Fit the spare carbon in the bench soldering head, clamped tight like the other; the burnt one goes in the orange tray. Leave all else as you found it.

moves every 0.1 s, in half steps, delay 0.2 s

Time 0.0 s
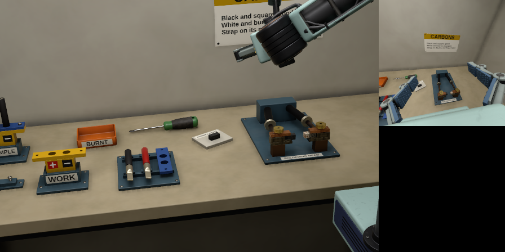C525 R545590547511529595594467499138e613527475

hold
R502502501499502509500
R505506506498506520495
R514514512494514543500
R519522518491524565491
R521526522488532580500
R524528525485538587496
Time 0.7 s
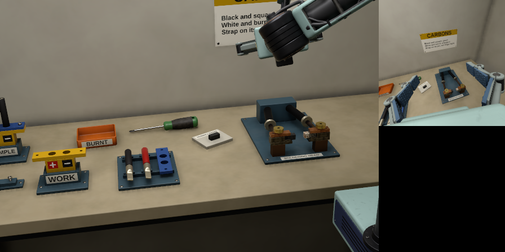C525 R547593550511536593599496490128e616527473

R524530525485542587500
R524530525486546586496
R524530525487550581500
R525530523486552578496
R524528525486556578500
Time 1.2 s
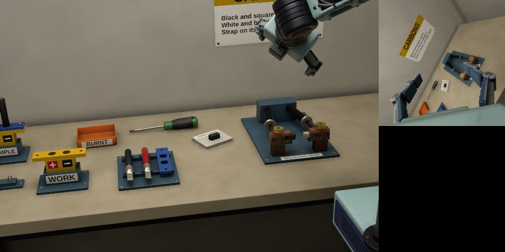C525 R553601556510556582561562450120e621528468

R524530525484560577497
R524530525485562573500
R525530523485566570496
R525530523484570567500
R524530525484572564496
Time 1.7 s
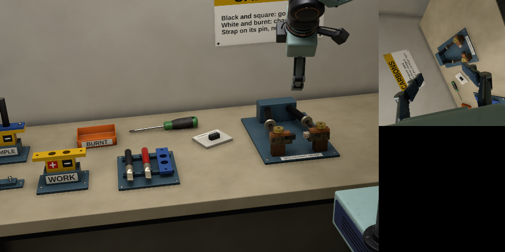C525 R560609563508573568474568431108e621529466

R526530526484574560500
R526530526484576557496
R525530523483580554500
R525530523484580550496
R525530523482584546500
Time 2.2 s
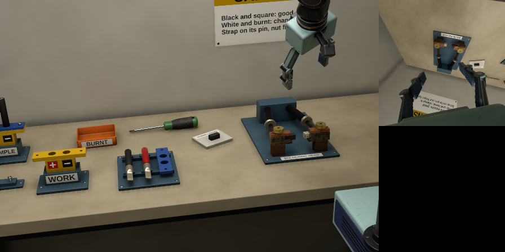C525 R567617569506586551408524470100e616528471

R524530525482586543497
R523530523482586539500
R522530521482588536500
R522530518482590532500
R518532516481590526495
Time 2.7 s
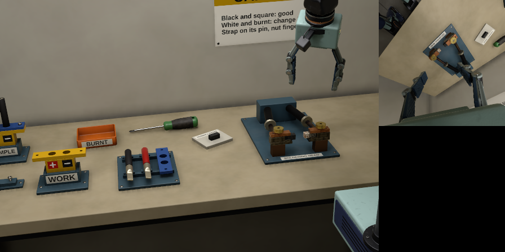C525 R573626575504595531414488549092e609527482

R517532514481592523500
R516532516479594519500
R514530512480592515500
R512530511480590511500
R508524506485572507500e481510541
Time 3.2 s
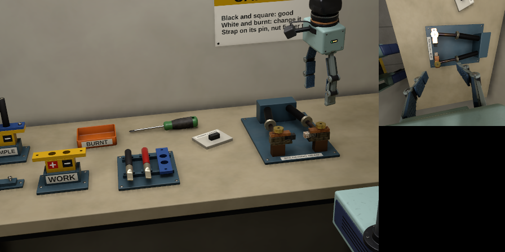C525 R577634579502600509485491598087e604528498

R507518505489548505500
R502508501494526501500
hold
R500500500
hold
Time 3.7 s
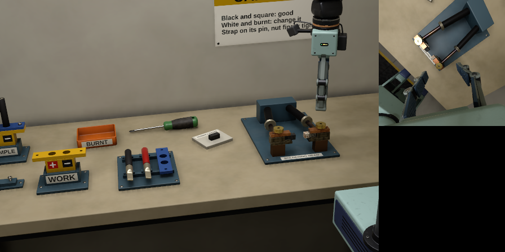C525 R579638580500600500526500597087e601530505

R500500500500500500492
R500504500
R500510497500500500476
R499520494
R499530492502500501470
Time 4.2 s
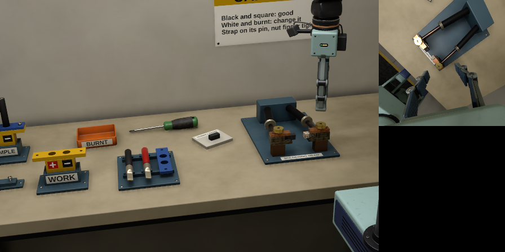C525 R579639580501600500526500597073e601530505

R498536489
R499540487500500500484
R500542490
R501542496500498500496
R500532497
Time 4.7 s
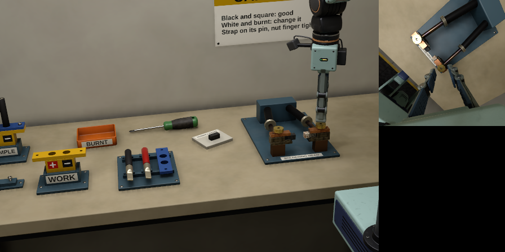C525 R578649577500600500526500597038e600531508

R500516500
hold
hold
R500500500500502500466
hold
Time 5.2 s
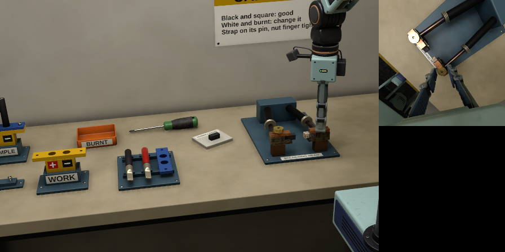C525 R578653577500600500525500597034e599532510

hold
hold
hold
hold
hold
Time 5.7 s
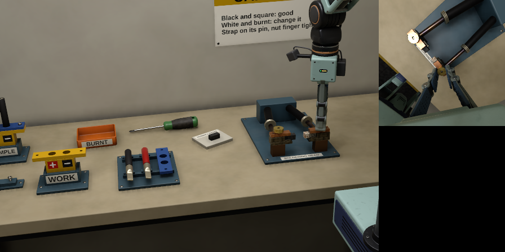C525 R578653577500600500526500597023e599532510

hold
R500500500500472500500
R500500500500442500500
R500500500500416500500
R500500500500400500500
R498500499500394500500
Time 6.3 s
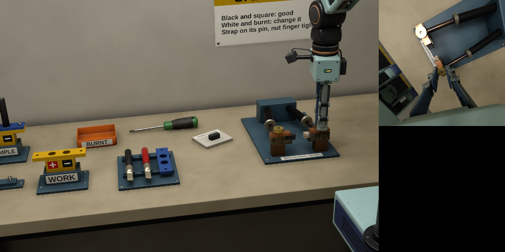C525 R578653577500600500489500599023e600532510

R500500497498392499500
R500500497498392499500
R500500497500390500500
R500500497498392499500
R500500497498392499500
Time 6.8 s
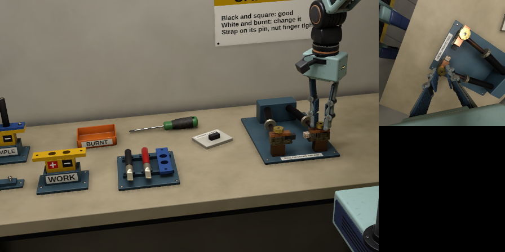C525 R578653577500600500410500544023e603532511

R500500497500390500500
R500500497501390498500
R500500497501392498500
R501500498500392497500
R501500498500392497500
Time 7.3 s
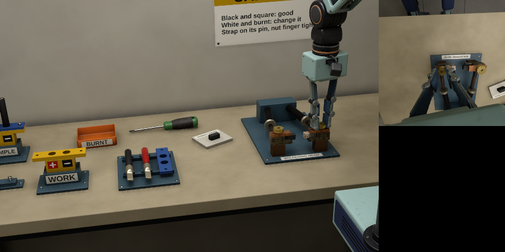C525 R578653577500600500415500447023e605532511

R501500498501390498500
R501500498500390500500
R501500498501392498500
R501500498501394498500
R501500498501392498500
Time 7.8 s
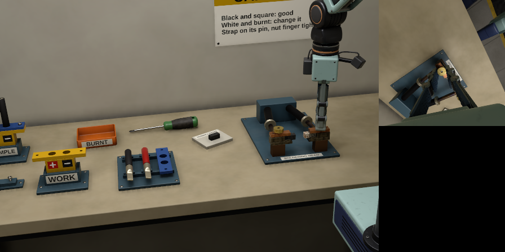C525 R578653577500600500500500400023e608532513

R500500500500392500500
R500500500500394500500
R500500500500414500500
R500500500500436500500
R500500500500466500500
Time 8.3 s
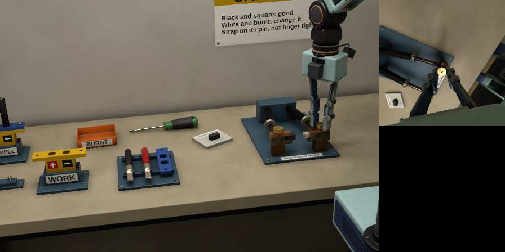C525 R578653577500600500584500446023e611532514

hold
hold
R500500500500500500514
hold
hold
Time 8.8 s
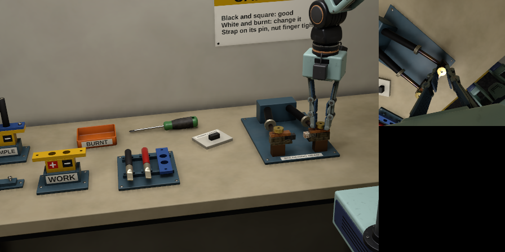C525 R578653577500600499589500455025e612532514

hold
R500498500500504500500
R500490500500514500500
R498484499500528500500
R490480497500552500500
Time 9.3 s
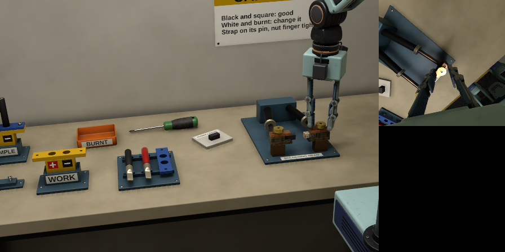C525 R578652577500600500587500451037e611532514

R478480497500572500496
R463488496500586500500
R456502493500590500493
R462520495500576500500
R473532496500554500500
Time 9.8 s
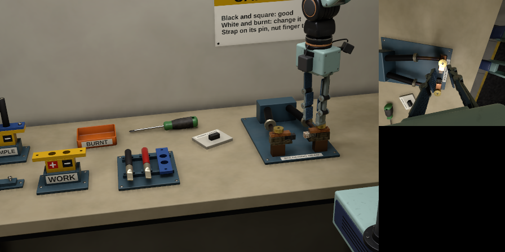C525 R571649576500600500538500408029e607532512

R485538497499530502500
R496536499499510502494
R500522500
R500510500500498500476
hold
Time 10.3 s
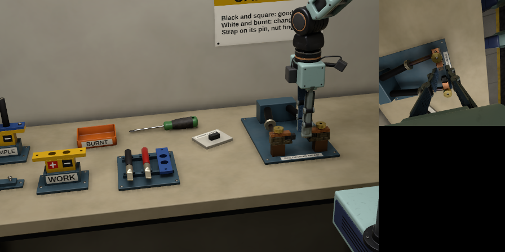C525 R568657576500600499513499401023e605534517

hold
hold
hold
hold
hold
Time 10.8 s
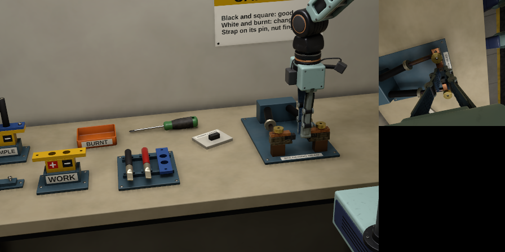C525 R568658576500600500514500401013e605534518

hold
R496500499
R490500500500502503500
R488498499500502507500
R491498499499500512500
R496496499498498520500
R500494500495500528500
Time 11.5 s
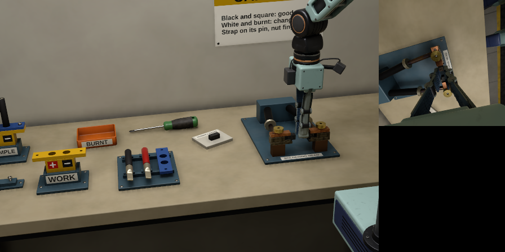C525 R566657575497600500513500401013e606534517

R500494500496500529500
R497494500497500525500
R493496500497500515500
R493496500498500506500
R493492500
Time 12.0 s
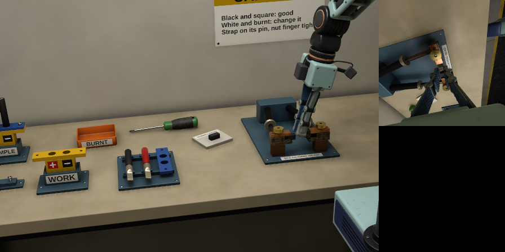C525 R565656575474597497513500401013e613533517

R497482498
R498460499502500501500
R490440503503502502500
R452438512512510511500
R407452524522518521500
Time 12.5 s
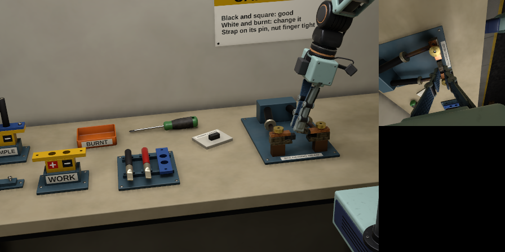C525 R564649575472596497513501401013e612531511

R384472528521520522500
R376486530515522520500
R375496531508520516500
R375500531504520515500
R375502531502520514500
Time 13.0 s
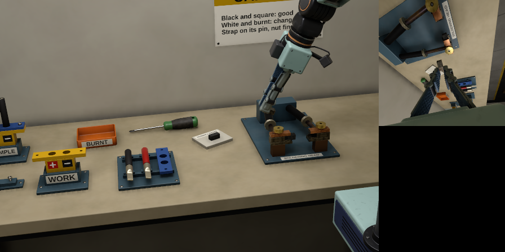C525 R537640582459590517495516401013e607531511

R375502531501518513500
R376502530500518514500
R373504530500518514500
R373504530500518514500
R375504531500518514500
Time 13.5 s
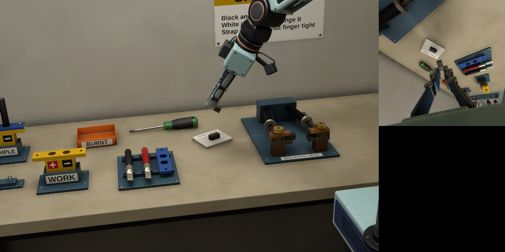C525 R504640591453585525476515404013e591539523

R378504531500518514500
R375504531500518514500
R378506531500518514500
R378508531500518514500
R380520530500516514500
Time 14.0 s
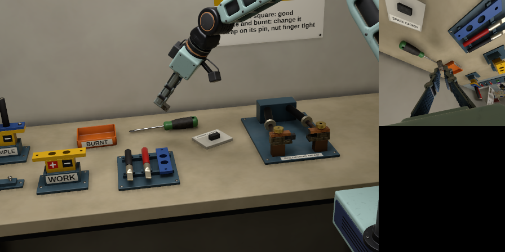C525 R470641599448579531460509409013e568552529

R383534530498516513500
R393552530497516510500
R405562526497514508500
R431556517497510505500
R460540511
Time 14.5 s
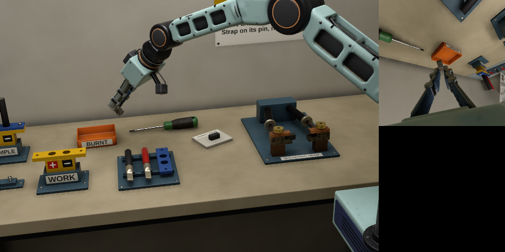C525 R439649607445575537446502416013e545579532

R484518506500502503500
R496508502
hold
hold
R500516500
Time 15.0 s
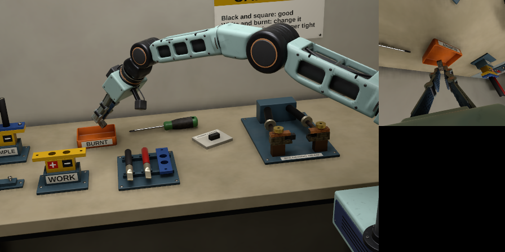C525 R431656608445574538443500418013e541589532

R499532502
R497544500
R498544499
R500530497
R500512500500500500514
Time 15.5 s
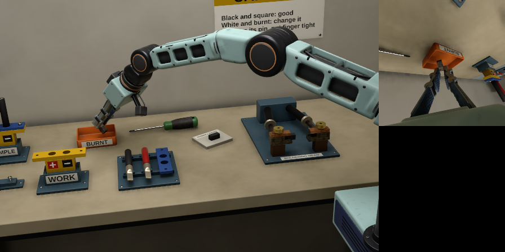C525 R431663608445574538443500418013e540593533

hold
R501502498
R501502498
hold
hold
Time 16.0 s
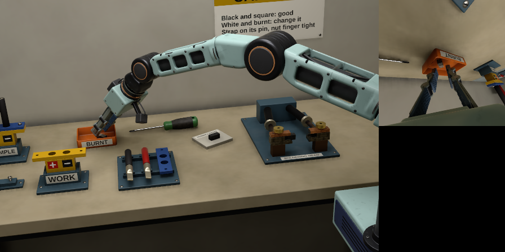C525 R431666608445574538443500418027e539593533

R500484500
R504464501501498498507
R528442495504490491500
R557432492510480483513
R590438488512468472500
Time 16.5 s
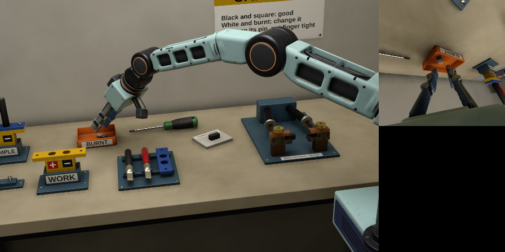C525 R433659608446575537446502416034e541587533

R609460482514458463500
R618478483512454459500
R619488481510452458500
R622496481507450459500
R624500480504448456500
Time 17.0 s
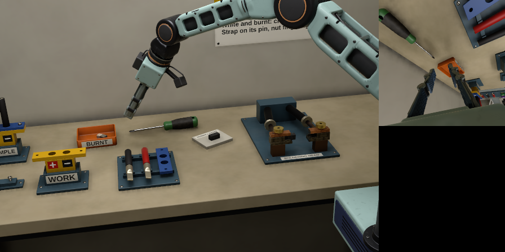C525 R461648604459586529484525404041e558564533

R625510483497448456503
R620524482491448454504
R614540485484450457500
R602548484480454459500
R574544489480466469500
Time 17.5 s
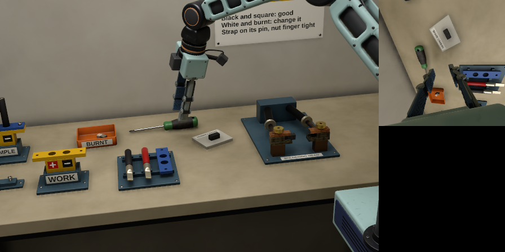C525 R494652598485598512539517409045e569558537

R545532492485478480500
R522518496
R507506500498498496500
hold
hold
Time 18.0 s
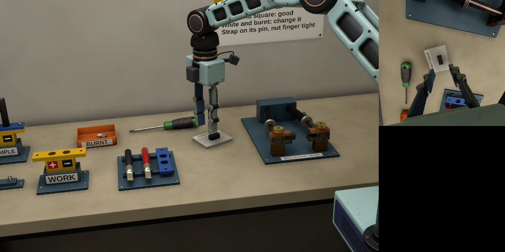C525 R505659597500600500556500417045e569563542

R503514502500502500494
R508526503500504500484
R508538506500506500500
R507540505500504500487
R505530503
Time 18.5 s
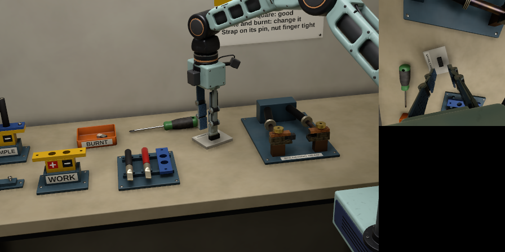C525 R506664598500600500554500416029e568565543

R502512501
R500502500
R498500499500500500476
hold
R500500500
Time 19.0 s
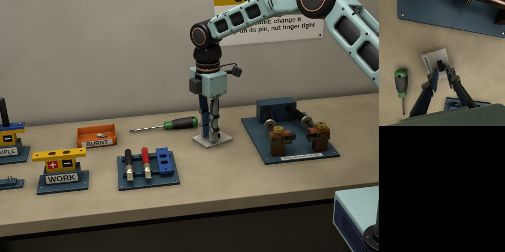C525 R507668598500600500553500415018e568566544

hold
hold
hold
hold
hold
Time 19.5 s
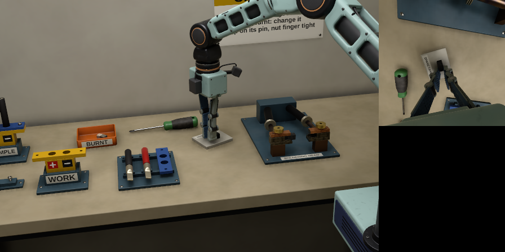C525 R507668598500600500553500415013e568566544

R500484500
R503462500503502502500
R516432494512506514500
R536414487522510528500
R559410478525514537500
R576422473522520542500
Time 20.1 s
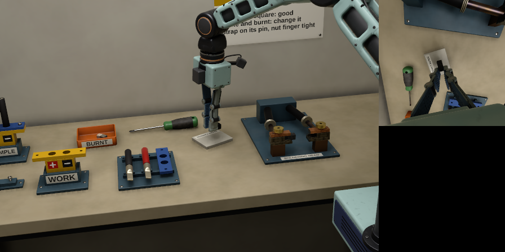C525 R512653596486598512547517414013e578552536

R590444466511524540500
R604462461502524536500
R611484458491524530500
R613498458483522524500e555476436
R613504458472522519500
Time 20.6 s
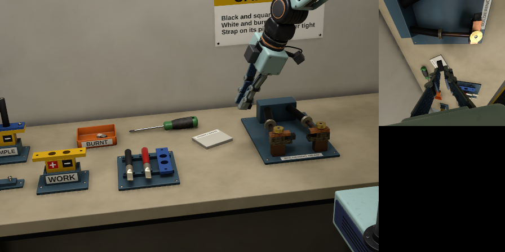C525 R536642587460588525520534408013e606531511

R611506458465520515500
R598518462460516508500
R580532466457510502500
R548540480468504500500
R517540493484500498500
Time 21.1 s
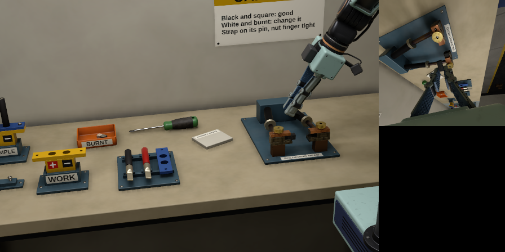C525 R563645577453588506499507400013e614530506

R501524498
R498510499
hold
hold
R496514502
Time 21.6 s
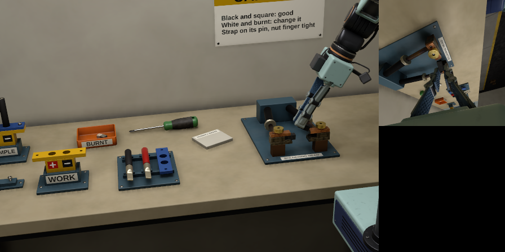C525 R566651576453588500499500400013e615532512

R494526501
R496526499
R500516500
R504506501
R506502502
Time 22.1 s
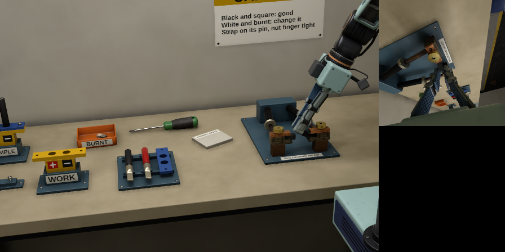C525 R565655576453588500500500400013e616533515

R504498501501500498500
R503496500501500496500
R502496497500500493500
R501500496501500488500
R501502498500500483500
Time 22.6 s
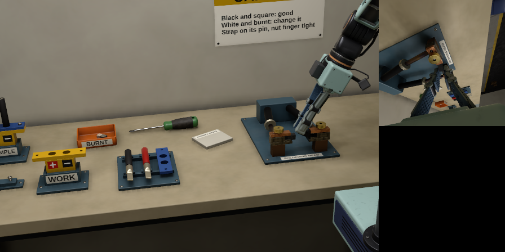C525 R566655576456590500500500400013e615533515

R502502501499500480500
R500502503500500483500
R501502506501500488500
R501500506501496491500
R503502507501492491500
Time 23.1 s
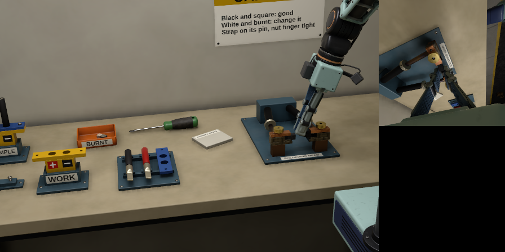C525 R566656576470595500500500400013e611532514

R502502501502488487500
R503502500502486484500
R503502500501490488500
R502500501
R502498501502498501500
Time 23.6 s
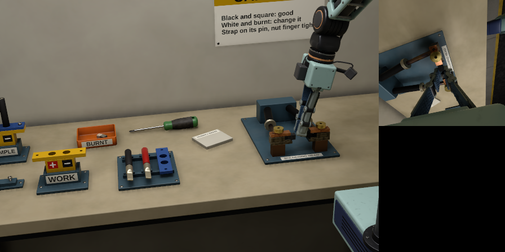C525 R566657576481598498509499400013e608533516

hold
hold
R501502498501496491500
R503504500502492480500
R506504499502494477500
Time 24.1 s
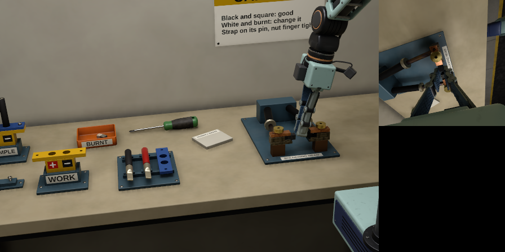C525 R566657576482598498510500401013e607533516

R506504502504498481500
R507502500503500485500
R507502500501500491500
R504500501501500496500
hold
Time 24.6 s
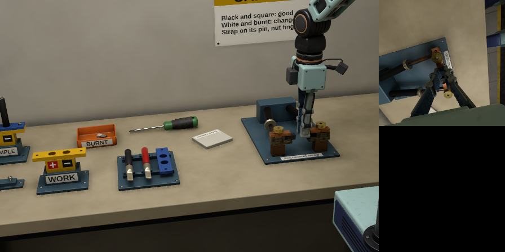C525 R568658576499600500513500401013e603534516

hold
R503500500500500500523
hold
hold
hold
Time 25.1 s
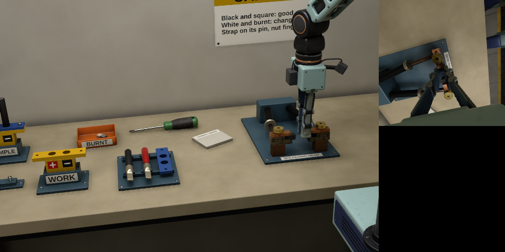C525 R568658576499600500513500401023e603534516

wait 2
R498498499
R497488500
R496474499500494497503
R500460500500468497500
R506454502500440500500
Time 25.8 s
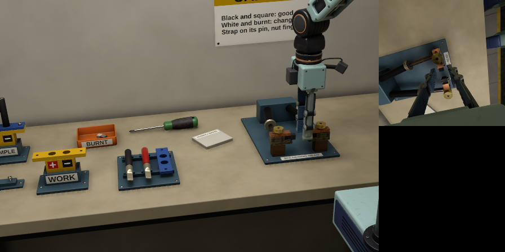C525 R568656576500600500514500401036e603533515

R524468505500424500500
R538488505500416500500
R543500506500416500500
R541504505500422500500
R528516502500446500500
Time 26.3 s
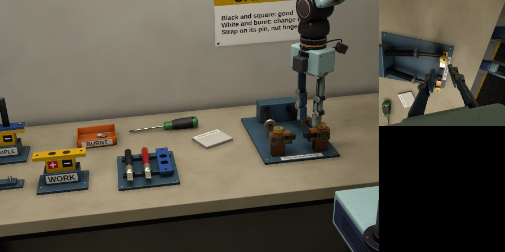C525 R573648577500600500569500427039e607531511

R515526503500472500495
R504522501
R500510500501498498463
R500502500
R500500500500500500500
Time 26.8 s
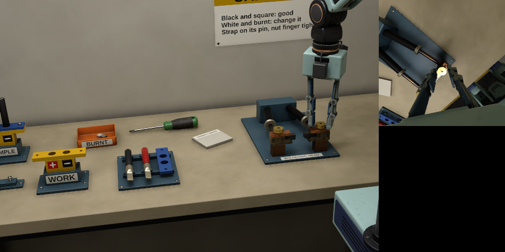C525 R578653577500600500589500454032e609532513

hold
hold
hold
hold
hold
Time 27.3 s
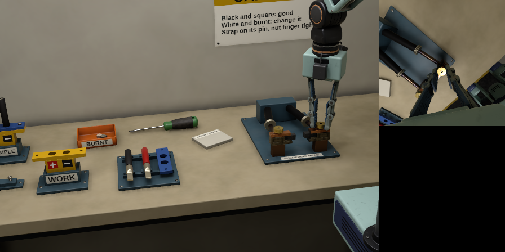C525 R578653577500600500589500455023e609532513

R499500502500526500500
R499500502500556500500
R499500502500582500500
R500500500500600500500
R500500500500610500500
R500500500499610502500
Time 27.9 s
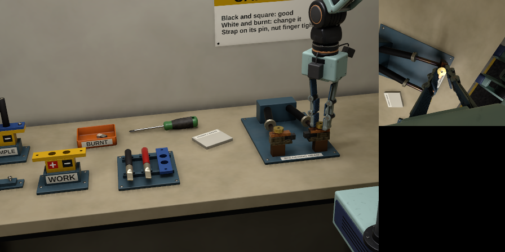C525 R578653577500600500559500419023e607532512

R500500500499610502500
R500500500500610500500
R500500500500610500500
R500500500500612500500
R500500500500610500500
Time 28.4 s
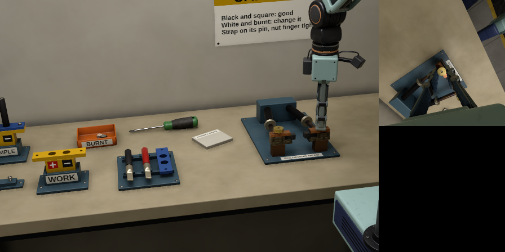C525 R578653577500600500452500412023e604532511

R500500500500610500500
R500500500500610500500
R500500500500610500500
R500500500502608501500
R500500500502610501500
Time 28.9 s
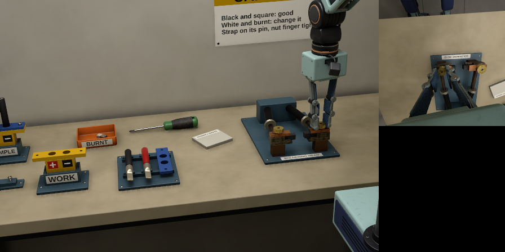C525 R578653577500600500401500486023e601532511

R500500500500610500500
R500500500500610500500
R500500500502610501500
R500500500502610501500
R500500500502610501500
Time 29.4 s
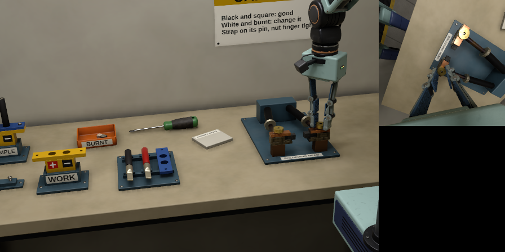C525 R578653577500600500437500578023e599532510

R500500500502608501500
R500500500502594501500
R500500500502576501500
R500500500500562500500
R500500500500546500500
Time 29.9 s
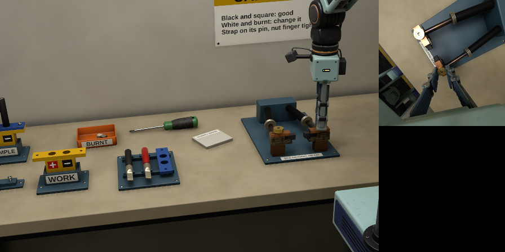C525 R578653577500600500525500597023e597532509

R500500500500526500500
hold
hold
R500500500500504500517
hold
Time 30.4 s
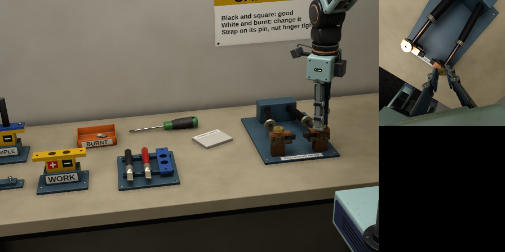C525 R578653577500600500550500587023e596532509

hold
hold
R500498500
R500486500
R499470502503498500515
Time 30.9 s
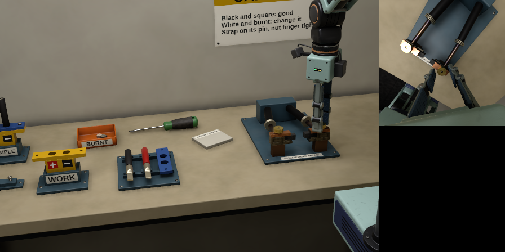C525 R578653577500600500552500586040e596532509

R496446512512492504500
R493426524523484506532
R488414538536474508500
R484414547546468508525
R484416547549468508500
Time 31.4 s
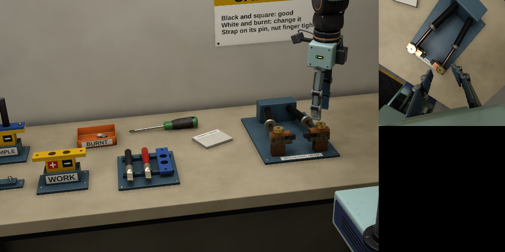C525 R577640581496599512544491589071e603528497

R485428541544474504515
R488446534533482502500
R493468520522488501500
R496486509
hold
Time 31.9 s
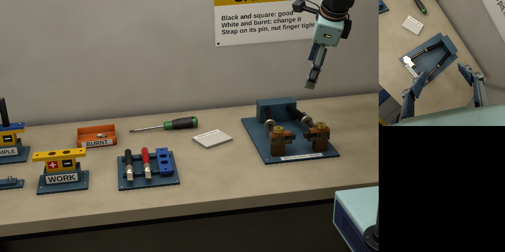C525 R574621592486588545524459588095e612527484

R499500502
hold
hold
hold
hold
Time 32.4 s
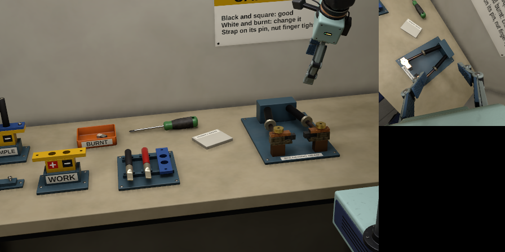C525 R573620593485587547522456587095e612527483

hold
hold
hold
hold
hold
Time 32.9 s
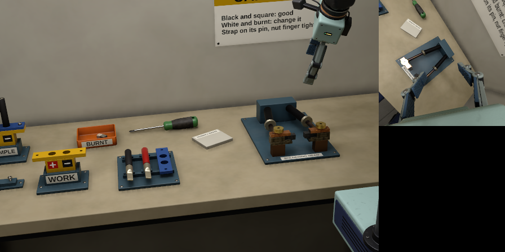C525 R573620593485587547523456587095e612527483

hold
hold
hold
hold
hold
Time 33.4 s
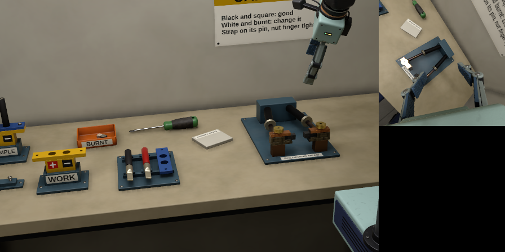C525 R573620593485587547523456587095e612527483

done
